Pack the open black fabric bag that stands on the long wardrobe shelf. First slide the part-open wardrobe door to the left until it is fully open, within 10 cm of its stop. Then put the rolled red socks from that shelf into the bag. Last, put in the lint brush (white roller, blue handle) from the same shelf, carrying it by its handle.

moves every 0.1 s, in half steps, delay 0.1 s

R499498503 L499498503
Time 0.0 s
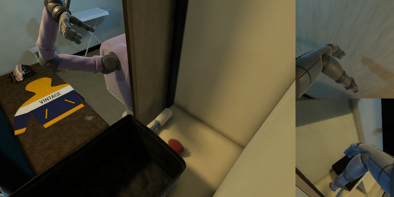C544 R443561399585548478480490403083t517489604i526592607m507592607e376610437 L576561551472547416404488525083t517511604i526408607m507408607e566608624

R501504504501496497500
R506514506502490493500
R511528507504484486500
R514538510506478481500
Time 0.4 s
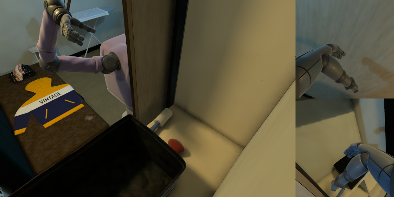C544 R444563401587545482484492402083t517489604i526592607m507592607e376612435 L576561551472547416404488525083t517511604i526408607m507408607e566608624

R516542511506472479500
R517544513506472479500
R520544514508472478500
R520544516508472478500
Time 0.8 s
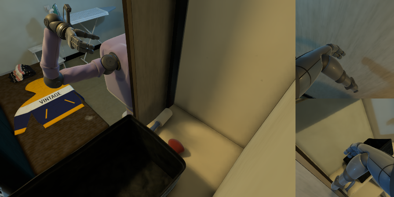C544 R448572403595531502503497400083t517489604i526592607m507592607e380629423 L576561551472547416404488525083t517511604i526408607m507408607e566608624

R522546516508472478500
R520546514508472478500
R520546514506470479500
R520544516506470479500
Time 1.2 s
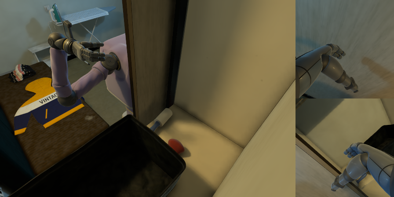C544 R453582407596514524524501403083t517489604i526592607m507592607e395648409 L576561550472547416404488525083t517511604i526408607m507408607e566608624

R532542513506474481500
R547536507505480484500
R553524506503486491500
R547512501
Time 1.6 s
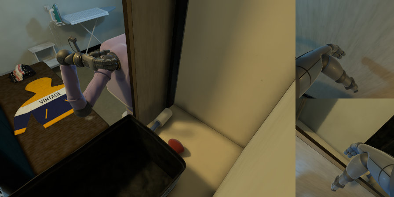C544 R461590409591500541541500409083t517489604i526592607m507592607e411665405 L576561550472547416404488525083t517511604i526408607m507408607e566608624

R530502501 L497498503
hold
hold
hold
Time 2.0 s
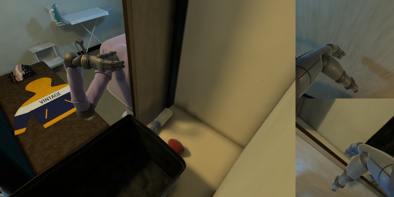C544 R467591409591500542542500409083t517489604i526592607m507592607e414667405 L576561551472547416404488525083t517511604i526408607m507408607e566608624

R498498501
hold
hold
R497496503
hold
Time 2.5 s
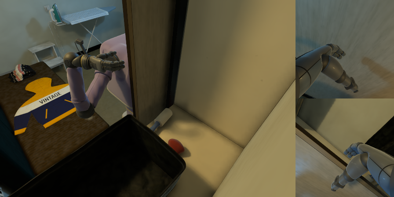C544 R467591409591500542542500409083t517489604i526592607m507592607e414667405 L576561550472547416404488525083t517511604i526408607m507408607e566608624

R497496503
hold
hold
R501476508499500498500
R503454514
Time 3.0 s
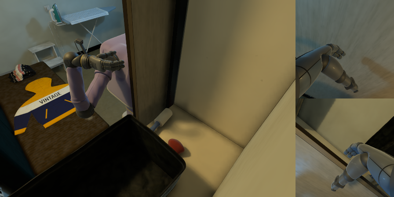C544 R467591409591500542542500409083t517489604i526592607m507592607e414667405 L576561550472547416404488525083t517511604i526408607m507408607e566608624

R510450522
R518460528
R522476528
R522490527
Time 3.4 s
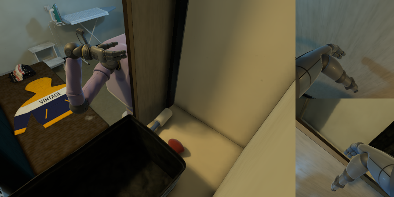C544 R470582414591500542542500409083t517489604i526592607m507592607e409657403 L576561551472547416404488525083t517511604i526408607m507408607e566608624

R522496527
R524498528
R534498537498500501500
R548498547497498503500i500496501m500496501
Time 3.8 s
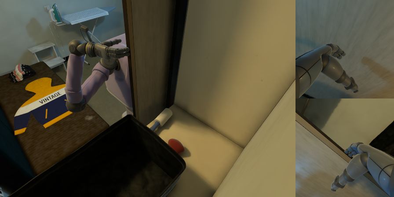C544 R472581417592499540540500408083t517489604i526595605m507595605e407653403 L575561550472547416404488525083t517511604i526408607m507408607e566608624

R562498559496496506500i500494502m500494502
R577498567496492506500i500490504m500490504e494454500
R587498572496488506500i500486506m500486506e512454492
R591498575496486508500i500482506m500482506e545456476
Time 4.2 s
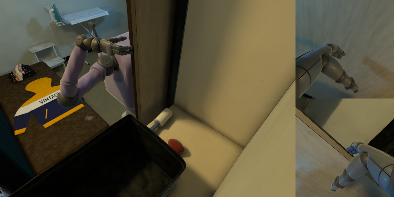C544 R478581424595502532532501405083t517489604i526603602m507603602e401643405 L574560550472547416404488525083t517511604i526408607m507408607e567608624

R587498572494486508500i500480507m500480507 L513502502
R582498569494486506500i500479506m500479506
R576498569496486506500i500480505m500480505 L505500503
R572498569496486508500i500482503m500482503
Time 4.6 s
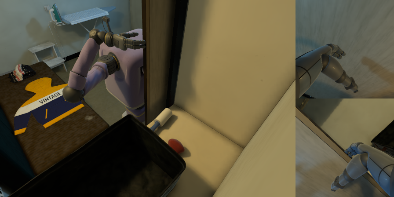C544 R489581433595506530530500405083t517489604i526596606m507596606e411632401 L575561550472547416404488525083t517511604i526408607m507408607e567608624

R568498570496488506500i500484503m500484503
R567498573496490506500
R567498574496490506500
R570498576496490508500
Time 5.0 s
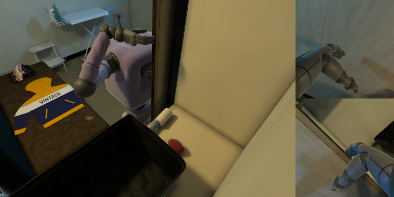C544 R499581442595509529529501404083t517489604i526592607m507592607e428621399 L575561549472547416404488525083t517511604i526408607m507408607e567608624

R570498576496490508500i500485502m500485502
R572498577494488506500 L508502510
R572498575494488506500
R570498576496488506500
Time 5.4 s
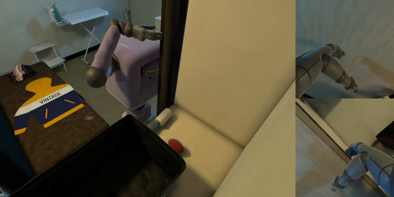C544 R509581452596512527527501404083t517489604i526592607m507592607e443610403 L575561550472547416404488525083t517511604i526408607m507408607e567608624

R568498576496490506500e561464530
R567498574496490506500e541458535
R567498573494490506500e541462535
R564498571494490506500m500487502e548470537
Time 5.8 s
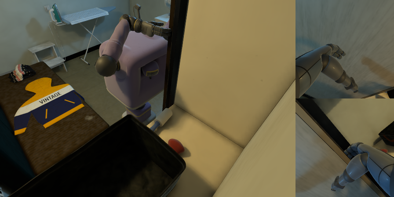C544 R521581463596516525525501403083t517489604i526591607m507591607e454600410 L575561550472547416404488525083t517511604i526408607m507408607e567608624

R558500567496490506500i500487502e539472533
R552500561e520472529
R536500545497488503500e510486516 L503500509
R521500531m500494502
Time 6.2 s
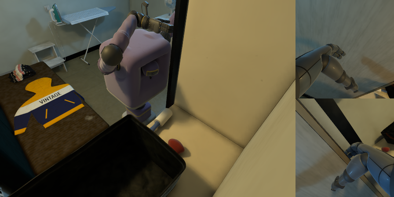C544 R530581471595519524524501403083t517489604i526591607m507591607e461592418 L575561550472547416404488525083t517511604i526408607m507408607e567608624

Ri500489502m500500501
Rm500501500
R505500515496494501500m500501500
R493502498496500499500
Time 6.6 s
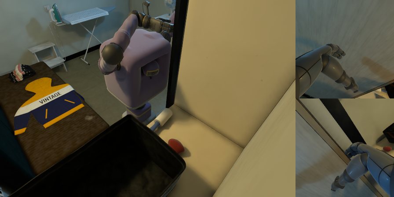C544 R531581472595519525526500403083t517489604i526591607m507591607e461591418 L575561550472547416404488525083t517511604i526408607m507408607e566608624

R475506481496506499500e459498486
R452518457492512501500i500491502e428500480
R436528435486516503500i500501500e420514470
R437538420485518507500i500504499e427530464
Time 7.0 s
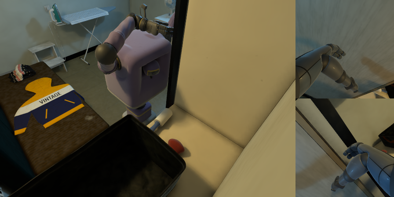C544 R525584466596520517519495402082t517489604i526586608m507587608e453591416 L576561551472547416404488525083t517511604i526408607m507408607e566608624

R450544413489520510500i500505499
R466546412491520516500i500503499m500503499
R476544411492520520500
R486542410495522523500
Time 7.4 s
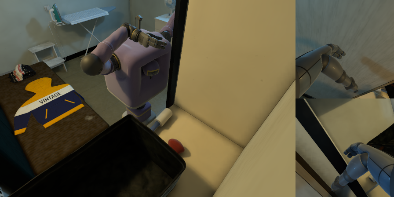C544 R516594447595530502505488401083t517489604i526591607m507591607e438599408 L576561550472547416404488525083t517511604i526408607m507408607e566608624

R494542407498522524500
R502542404498520526500
R505540403499520528500
R510538404501522527500
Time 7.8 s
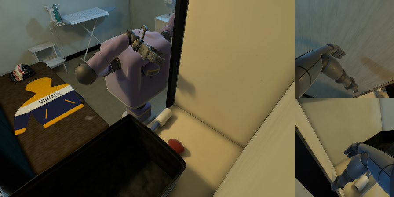C544 R515604426587547487493485401083t517489604i526592607m507592607e430608404 L576561551472547416404488525083t517511604i526408607m507408607e566608624

R512538405501522527500
R512540405501520527500
R514540404499520528500
R515540406499520528500e516506497
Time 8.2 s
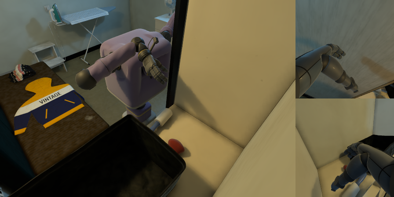C544 R518613404573564475481483403083t517489604i526592607m507592607e430613401 L576561551472547416404488525083t517511604i526408607m507408607e566608624

R515542406499520528500
R516544408501520527500
R517550412501522527500
R517554414499522528500
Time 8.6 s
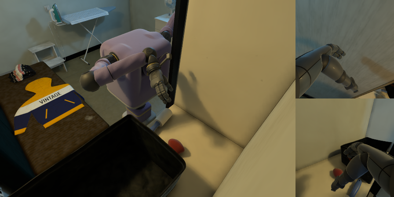C544 R522623383553577465471478407083t517489604i526592607m507592607e435615401 L576561551472547416404488525083t517511604i526408607m507408607e566608624

R517560418499520530500
R516562427499520528500
R513562439498520526500
R511550456498516520500
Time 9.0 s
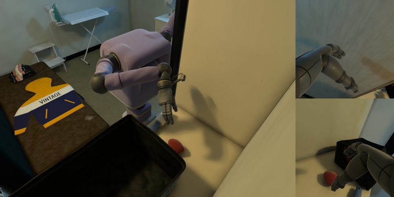C544 R525636368532586459463471411083t517489604i526592607m507592607e445618400 L576561550472547416404488525083t517511604i526408607m507408607e566608624

R508536472500510513500
R502518487500504506500
R497504497499502503500
hold
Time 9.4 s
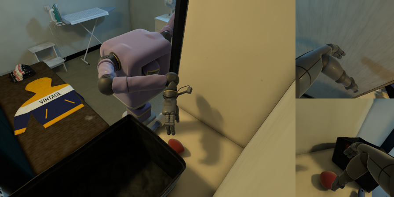C544 R527644361519588457460467415083t517489604i526592607m507592607e452620401 L576561551472547416404488525083t517511604i526408607m507408607e566608624

hold
R501514497
R503534491
R503556484
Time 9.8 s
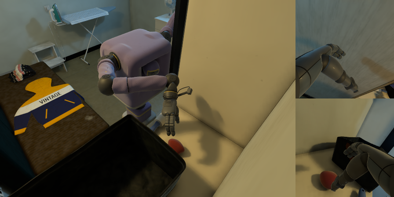C544 R527647360518588456459466415083t517489604i526592607m507592607e453621400 L576561551472547416404488525083t517511604i526408607m507408607e566608624

R504566482500498500500
R506570481
R504564482
R504556486
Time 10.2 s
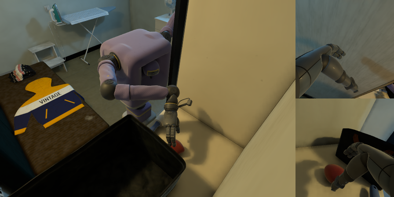C544 R529661356518588457460466415083t517489604i526592607m507592607e454627399 L576561550472547416404488525083t517511604i526408607m507408607e566608624

R504544488500500500500
R503536491
R501528491
R499516496
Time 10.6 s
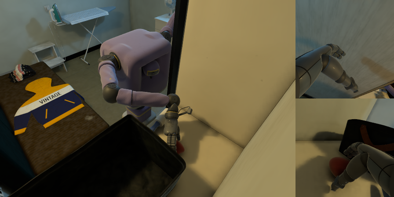C544 R530671353518588457460466415083t517489604i526592607m507592607e456632399 L576561551472547416404488525083t517511604i526408607m507408607e566608624

hold
hold
hold
Rt500504501i500495500m500495500
hold
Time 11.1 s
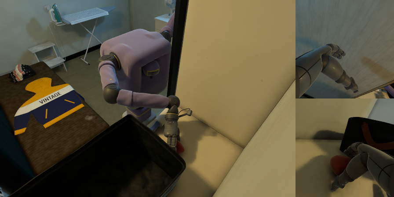C544 R531672353518588457460466415083t517489604i526592607m507592607e457633399 L576561551472547416404488525083t517511604i526408607m507408607e566608624

Rt500505501i500495500m500495500
Rt499508501i500495500m500495500
Ri500495500m500495500
Rt499506500i500495500m500495500
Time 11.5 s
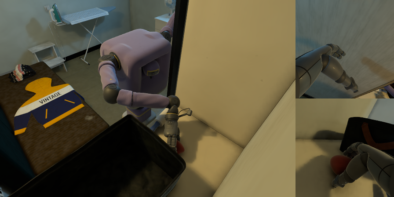C544 R531672353518588457460467415073t517496606i526585607m507585607e457633399 L576561551472547416404488525083t517511604i526408607m507408607e566608624

Rt500505500i500495500m500495500
Rt500504500i500495500m500495500
Rt500505500i500495500m500495500
Rt500505500i500495500m500495500
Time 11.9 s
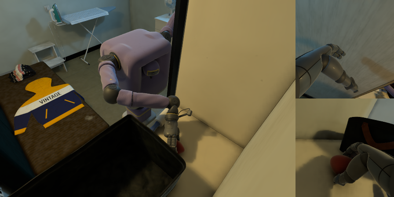C544 R531672353518588457460466415062t517501606i526580607m507580607e457633399 L576561551472547416404488525083t517511604i526408607m507408607e566608624

Rt500505500i500495500m500495500
Rt500505500i500495500m500495500
Rt500505500i500495500m500495500
Rt500501500i500495500m500500499
Rm500501500
Rt500501500i500495500
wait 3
Rt500505501i500498500m500499500
Rt500511500i500494499m500497499
Rt500517499i500490498m500494499
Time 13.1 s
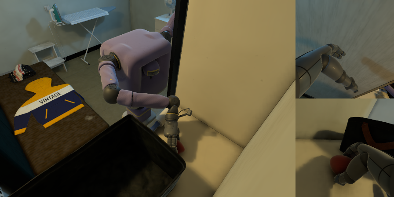C544 R531672353518588457460466415057t517503605i526575607m507575607e457633399 L576561551472547416404488525083t517511604i526408607m507408607e566608624

R498496501t500517499i500489498
R498484501t500516499i500488499m500493500
R496470501t500516499
R494460502
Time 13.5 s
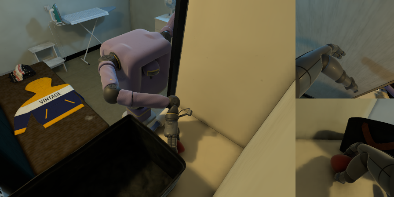C544 R531671353518588457460466415050t518508606i526573606m507573606e457633399 L576561551472547416404488525083t517511604i526408607m507408607e566608624

R493452504i500488498m500493499
R492440507
R491432510
R492440507
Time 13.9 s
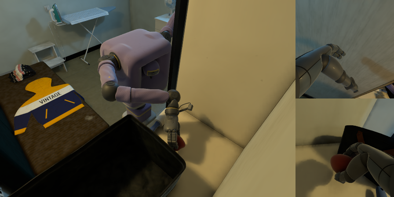C544 R530662353518588457460466415049t518508606i526572607m507573607e455628399 L576561551472547416404488525083t517511604i526408607m507408607e566608624

R494456506t500516498
R495476504
hold
Ri500488498m500493499
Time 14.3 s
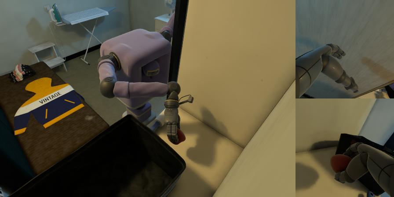C544 R529652355518588457460466415049t518508606i526572607m507572607e454624400 L576561551472547416404488525083t517511604i526408607m507408607e566608624

hold
R496494499502500499500
R491474499504498501500
R487450498509496501500
R477426495513494502500
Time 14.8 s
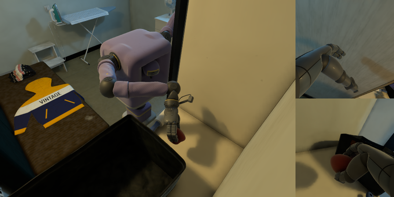C544 R528650354518589458461468414049t518508605i526572607m507572607e454623400 L576561550472547416404488525083t517511604i526408607m507408607e566608624

R468410492518492502500
R461404490520490504500
R453406486520490504500t499516498
R442410479520492504500
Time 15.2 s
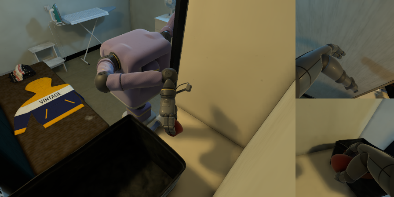C544 R524636353518593468465476409049t518508605i526572607m507572607e449616401 L576561551472547416404488525083t517511604i526408607m507408607e566608624

R432420472520492504500
R421436467520490504500
R415454461523490505500
R408482457523490505500
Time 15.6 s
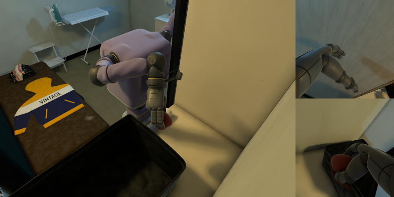C544 R509617347517598486473491404048t518508605i526572607m507572607e444609403 L576561551472547416404488525083t517511604i526408607m507408607e566608624

R408512459523488505500
R414540464523490505500
R423560471521490506500
R434576480521490506500
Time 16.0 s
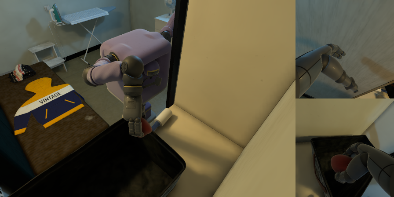C544 R490618339514599505481507402048t518508605i526572607m507572607e437610402 L576561550472547416404488525083t517511604i526408607m507408607e566608624

R443584487520492504500
R451590493520492504500
R458594499521492506500
R465592503521492506500
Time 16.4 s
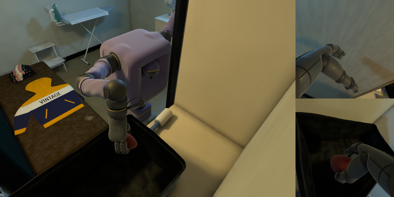C544 R478637335509597521487522403048t518508605i526572607m507572607e429619400 L576561550472547416404488525083t517511604i526408607m507408607e566608624

R471588508518492504500
R480572509516494503500
R484556510512496504500
R489546510510496505500
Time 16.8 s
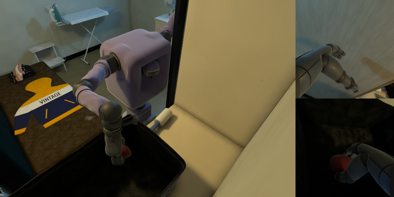C544 R472654336505594533491534406048t518508605i526572607m507572607e424627399 L576561550472547416404488525083t517511604i526408607m507408607e566608624

R491544510508496504500
R492538509507496502500
R493534511505496503500
R494518508503498501500
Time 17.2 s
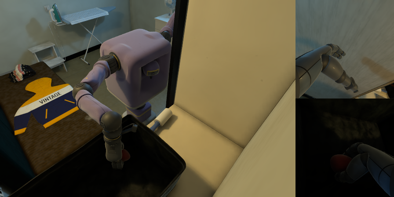C544 R470665338501592540493540409048t518508605i526572607m507572607e422631398 L576561550472547416404488525083t517511604i526408607m507408607e566608624

R497504503
hold
hold
hold
hold
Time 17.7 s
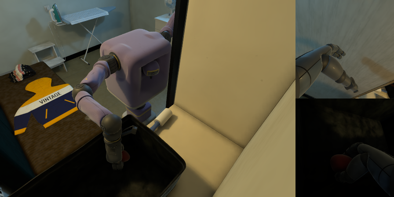C544 R469668339499591542494542409048t518508605i526572607m507573607e422632398 L576561550472547416404488525083t517511604i526408607m507408607e566608624

Rt499514499i500490498m500494499
Rt499504501i500498500m500501500
Rt498492501i500508500m500509500
Rt499489500i500511500m500511500
Rt499491500m500510500
Rt500494499m500505500
Rt500499500i500501500m500501500
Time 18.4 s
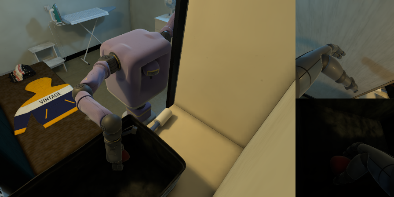C544 R469668339499591542494542409067t517499606i526582607m507582607e422632398 L576561550472547416404488525083t517511604i526408607m507408607e566608624

hold
R500488500499498498500t500501500
R503470497497492497500
R507452496494488494500
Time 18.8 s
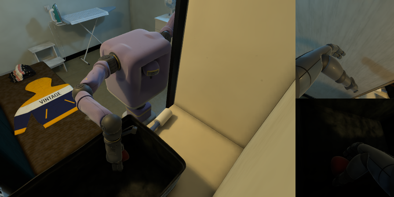C544 R469668339500591542494542409072t517496606i526584607m507584607e422631398 L576561550472547416404488525083t517511604i526408607m507408607e566608624

R509444495493486492500
R513430496490484489500
R520414497487478485500
R527400506482474485500
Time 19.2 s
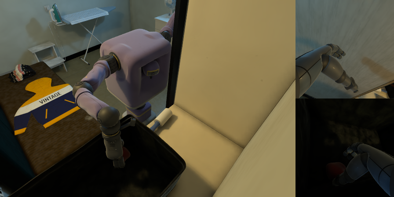C544 R472656337501593537506537407072t517497606i526584607m507584607e423628399 L576561550472547416404488525083t517511604i526408607m507408607e566608624

R530396513480474486500
R532398525480472486500e499464509
R534404537480472486500
R535414554480472484500
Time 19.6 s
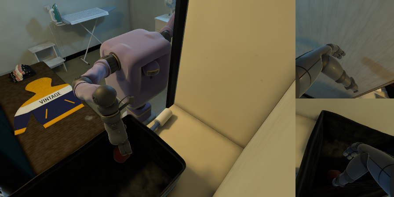C544 R478635339506597524528522407072t517497606i526584607m507584607e424621400 L576561550472547416404488525083t517511604i526408607m507408607e566608624

R535430566480474484500
R535452579480474484500
R536478587480474484500
R535504592480474484500
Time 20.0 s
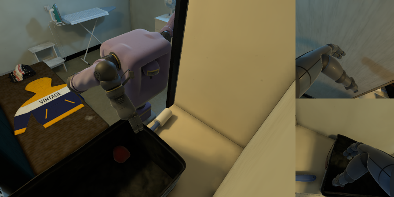C544 R485621350512598513546506411072t517497606i526584607m507584607e418619402 L576561550472547416404488525083t517511604i526408607m507408607e566608624

R535532592480474484500
R530556583482474485500
R526574571482474485500
R521586556484476484500
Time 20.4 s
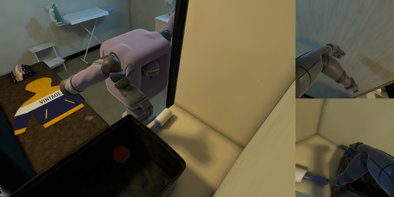C544 R494626370524597499563484424072t517496606i526584607m507584607e406627404 L576561551472547416404488525083t517511604i526408607m507408607e566608624

R516590541487478485500
R513580527488482489500
R510560516491486492500
R505536509496490493500
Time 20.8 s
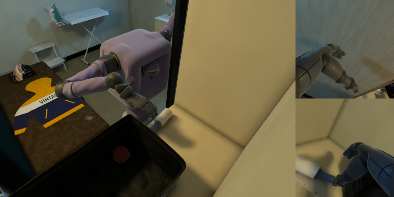C544 R498645379534594493572469438072t517496606i526584607m507584607e396635408 L576561550472547416404488525083t517511604i526408607m507408607e566608624

hold
hold
hold
R504516501t500511500i500489500m500489500
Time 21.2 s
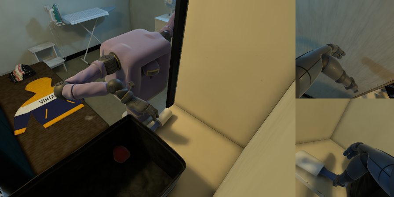C544 R499650380537593493574466441072t517496606i526584607m507584607e394637409 L576561550472547416404488525083t517511604i526408607m507408607e566608624

R513536500498498501500
R516552499t500505500i500498500m500499500
R518558498t500504500i500497500m500499500
R516556499500498500500i500496500m500496500
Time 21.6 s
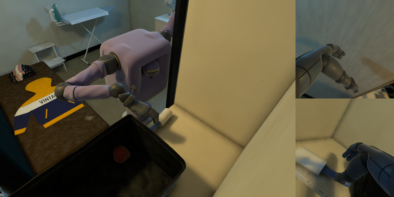C544 R501655380537593493574466442054t517506606i526575607m507575607e395638408 L576561550472547416404488525083t517511604i526408607m507408607e566608624

R513550500t500503500i500496500m500497500
R508542499t500509499i500493499m500496499e508502493
R508536499t500501500i500498500m500499500e509500495
R506530500t500506499i500493499m500496499
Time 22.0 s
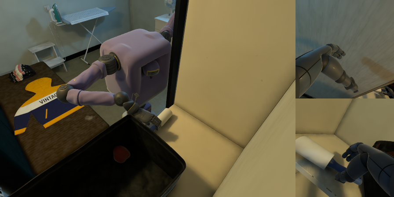C544 R505668379537593493575466443047t517510606i526573607m507573607e397640407 L576561550472547416404488525083t517511604i526408607m507408607e566608624

R504526501t500497500i500501500m500501500
R502514499t500497500
hold
Rt500496500i500501500m500501500
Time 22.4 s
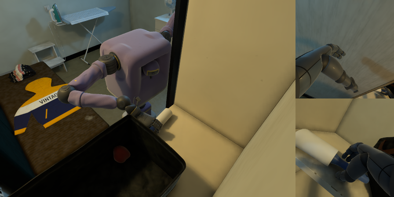C544 R507673379537593493575466443044t517512605i526571606m507571606e398640406 L576561550472547416404488525083t517511604i526408607m507408607e566608624

Rt500495500
Rt500503500i500495500m500495500
Rt500504500
Ri500495500m500495500
Rt500504500i500495500m500495500
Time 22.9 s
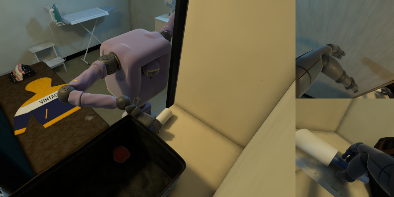C544 R507674379537593493575466443040t517513605i526569606m507569606e399640406 L576561551472547416404488525083t517511604i526408607m507408607e566608624

Rt500503500i500495500m500495500
Rt500503500i500495500m500495500
Rt500503500i500495500m500495500
Rt500503500i500495500m500495500
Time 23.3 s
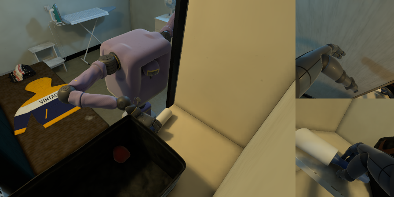C544 R507674379537593493575466443029t517517605i526562606m507562606e399640406 L576561550472547416404488525083t517511604i526408607m507408607e567608624

Rt500504500i500495500m500495500
Rt500499500i500495500m500495500
Ri500495500m500495500
Ri500495500m500495500
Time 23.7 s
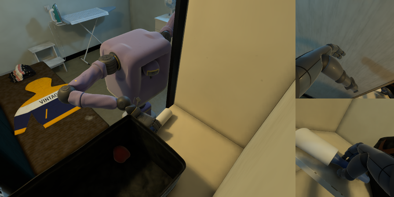C544 R507674379537593493575466443021t517520605i526557606m507557606e399640406 L576561550472547416404488525083t517511604i526408607m507408607e566608624

Ri500495500m500495500
Ri500495500m500495500
Ri500495500m500495500
Ri500495500m500495500
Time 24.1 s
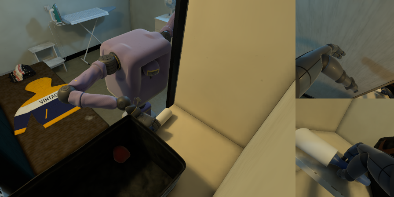C544 R507674379537593493575466443016t517518605i526550607m507550607e399640406 L576561550472547416404488525083t517511604i526408607m507408607e566608624

Ri500495500m500495500
Rt500513498i500494497m500497498
Rt502525493i500488492m500494496
Rt503533488i500483488m500491494
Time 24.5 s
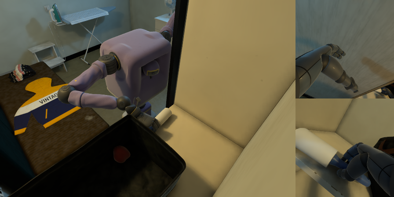C544 R507674379537593493575466443012t517518605i526546607m507546607e399640406 L576561550472547416404488525083t517511604i526408607m507408607e566608624

R499494503t503524490i500483489
R497480503t502516494i500484491m500493498
R496462506
R492442509t502516493i500484491m500493498
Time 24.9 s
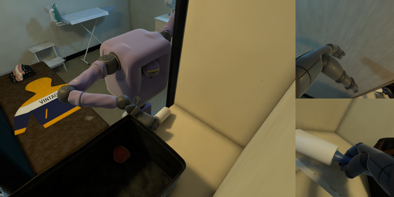C544 R507673379537593493575466443000t517535602i526540603m507540603e398640407 L576561550472547416404488525083t517511604i526408607m507408607e566608624

R489430510t502513495i500487493m500495498
R489424510t502514495m500495498
R491426511t503517493i500485491m500494497
R494434508t503521490i500484489m500493496
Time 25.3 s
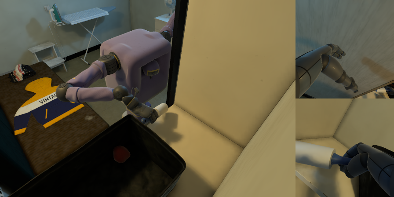C544 R505657381537593493575466443000t517534603i526539604m507539604e397638407 L576561550472547416404488525083t517511604i526408607m507408607e566608624

R496448506
R497470503t503522490i500483489m500492496
hold
Ri500483488
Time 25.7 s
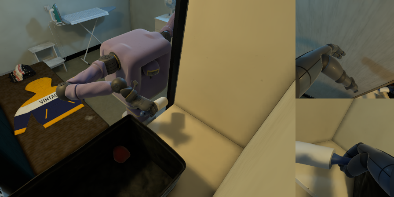C544 R504649382537593493575466443000t517534603i526538604m507538604e398636407 L576561550472547416404488525083t517511604i526408607m507408607e566608624

Rt503522489i500482487m500491495
R496492501
R495472497503506501500
R492448490505514503500t504523489
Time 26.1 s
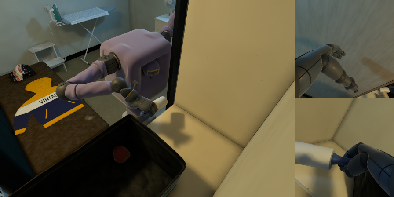C544 R504648381537593493575466443000t517534603i526537605m507537605e398636407 L576561550472547416404488525083t517511604i526408607m507408607e566608624

R486426477507522502500
R475412464509528503500e521466493
R463412451511530503500
R454418439511530501500
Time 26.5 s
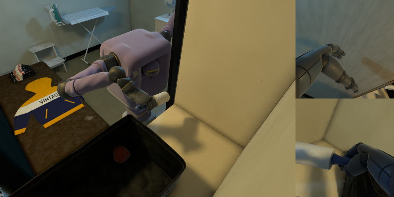C544 R500632375533594492564472429000t517534603i526537605m507537605e402631405 L576561550472547416404488525083t517511604i526408607m507408607e566608624

R447430431513530500500
R444438426512528498500
R438448424514528497500
R436456422514528497500
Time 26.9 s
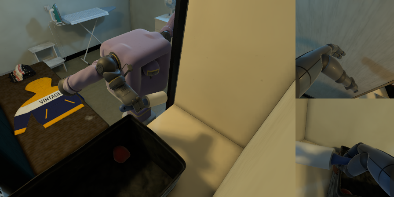C544 R491620362532594494549478416000t517534603i526537605m507537605e406626404 L576561550472547416404488525083t517511604i526408607m507408607e566608624

R435464419512528498500
R433474415513528500500
R433488415513528502500
R434502417515528506500
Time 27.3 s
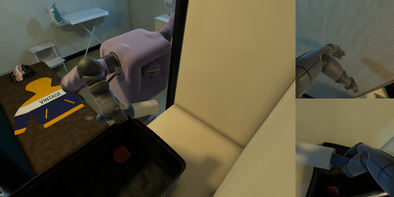C544 R475612341532595498528489405000t517534603i526537605m507537605e410622403 L576561550472547416404488525083t517511604i526408607m507408607e566608624

R439524419514528510500
R445548426515528514500
R454572439515526520500
R464586455517522524500
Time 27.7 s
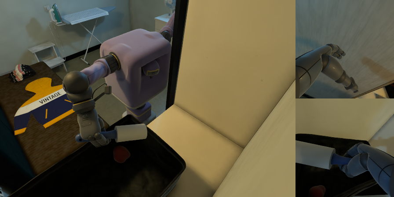C544 R463620324524597504509502400000t517534603i526537605m507537605e419618402 L576561550472547416404488525083t517511604i526408607m507408607e566608624

R473596471517520524500
R482602483517518524500
R485596492514516523500
R487584498513514519500
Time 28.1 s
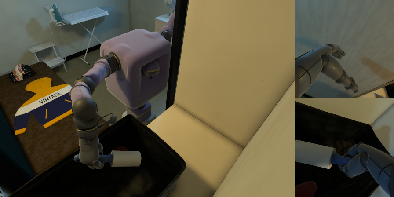C544 R458642318507599514493514401000t517534603i526537605m507537605e427621399 L576561550472547416404488525083t517511604i526408607m507408607e566608624

R487568504509510514500
R489554506508508510500
R489548506507508508500
R492546507506506506500
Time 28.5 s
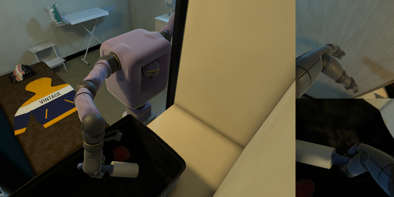C544 R455656318498598521484520403000t517534603i526537605m507537605e428627398 L576561550472547416404488525083t517511604i526408607m507408607e566608624

R490542508504506507500
R490534508504506505500
R492518507
R497504505
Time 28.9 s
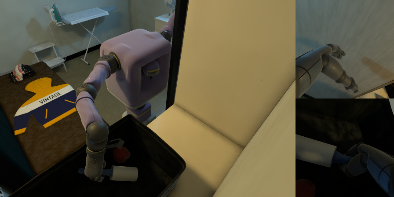C544 R453665319494597524479523405000t517535603i526537605m507537605e427631398 L576561550472547416404488525083t517511604i526408607m507408607e566608624

R499498504500500500500t503517493i500486491m500494497
Rt502510496i500490494m500496498
Rt502507498i500492496m500497499
Rt501510497i500493496
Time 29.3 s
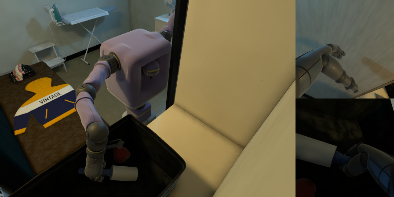C544 R453666320495597524478523405000t517534604i526538605m507538605e426631398 L576561550472547416404488525083t517511604i526408607m507408607e566608624

Ri500497496m500501498
Ri500496496
Rt501511495i500495495
Rt501511496
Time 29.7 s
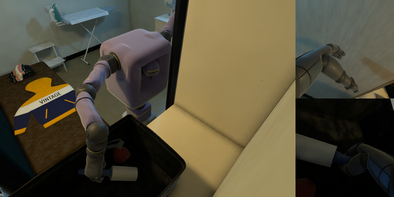C544 R453666320494597524478523405000t517536604i526541605m507541605e426631398 L576561550472547416404488525083t517511604i526408607m507408607e566608624

Ri500492496m500497499
Rt502511496
Rt501507497i500495497m500500499
Rt500491501i500512501m500510501
Rt500473502i500526502m500526502
Rt500467502i500535501m500530502
Ri500526500m500522500
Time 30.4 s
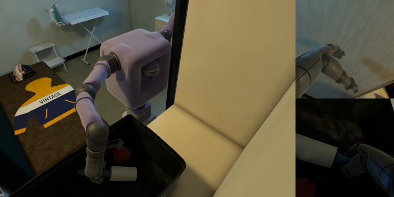C544 R453666320495597524478523405008t517528605i526552607m507552607e426631398 L576561550472547416404488525083t517511604i526408607m507408607e566608624

Rm500516499
Rm500510498
Rm500504500
Rt500499500m500501500
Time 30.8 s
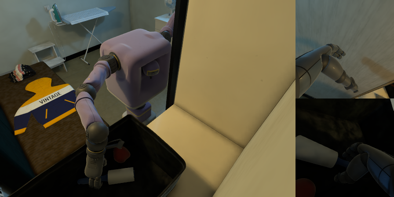C544 R453666320494597524478523405059t517504606i526578607m507578607e426631398 L576561550472547416404488525083t517511604i526408607m507408607e566608624

Rm500499500
R503488503498500501500
R510472505494500502500e503482501
R518456509492500501500
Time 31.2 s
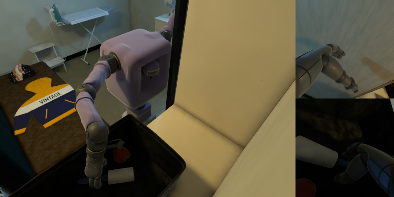C544 R453665320494597524478522405060t517502606i526578607m507578607e426631398 L576561550472547416404488525083t517511604i526408607m507408607e566608624

R521448512489500499500
R528440520487498500500
R537428530482498498500
R546418542478498497500
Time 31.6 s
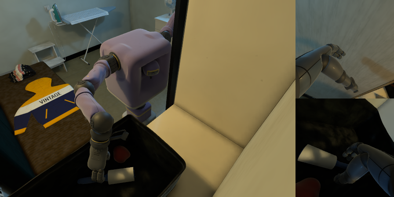C544 R457657321494598518478516404060t517502606i526578607m507578607e425626399 L576561550472547416404488525083t517511604i526408607m507408607e566608624

R544416550477498495500
R543420557477498493500
R539422561477498493500
R537424566475496494500
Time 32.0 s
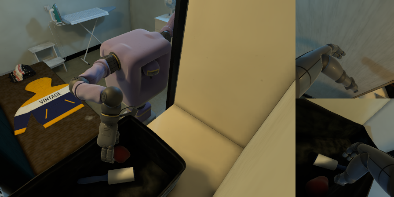C544 R468638331497600499481499402060t517502606i526578607m507578607e420622400 L576561550472547416404488525083t517511604i526408607m507408607e566608624

R537424568475496494500
R536426570477496493500
R539428571477496493500
R539432573477498493500
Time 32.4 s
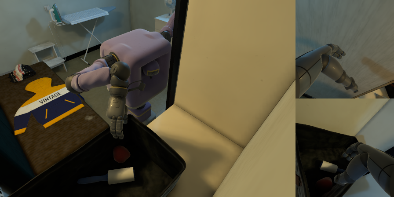C544 R475624343502598483482483403060t517502606i526578607m507578607e417619402 L576561550472547416404488525083t517511604i526408607m507408607e566608624

R539434573477498493500
R538436574477496493500
R534442569477496493500e516466509
R528450558481498494500e513462513
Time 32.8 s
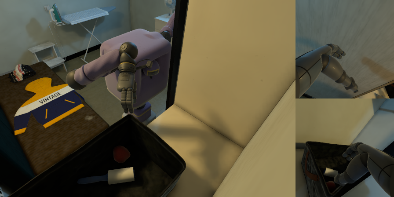C544 R485608360508593463483465408060t517502606i526578607m507578607e420614403 L576561550472547416404488525083t517511604i526408607m507408607e566608624

R522462545486498496500e509464514
R513478527491498499500e506474511
R504490511
hold
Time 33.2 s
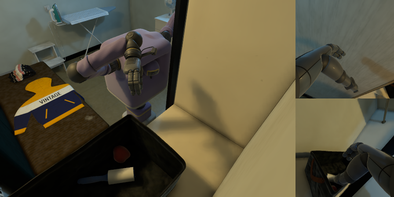C544 R490600370511587453483455412060t517502606i526578607m507578607e421607406 L576561551472547416404488525083t517511604i526408607m507408607e566608624

hold
hold
hold
hold
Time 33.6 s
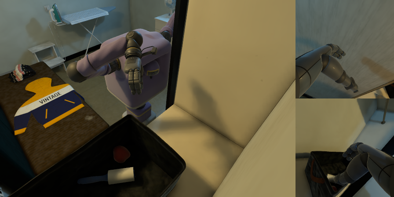C544 R490600370512587453483455412060t517502606i526578607m507578607e421606406 L576561550472547416404488525083t517511604i526408607m507408607e566608624

R496498501
hold
R496498501
hold
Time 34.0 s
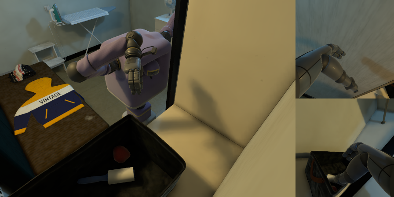C544 R490600370511587453483455412060t517502606i526578607m507578607e421606406 L576561551472547416404488525083t517511604i526408607m507408607e566608624

hold
hold
hold
hold
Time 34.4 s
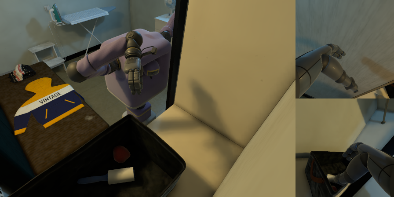C544 R490600370511587453483455412060t517502606i526578607m507578607e421606406 L576561550472547416404488525083t517511604i526408607m507408607e566608624

done
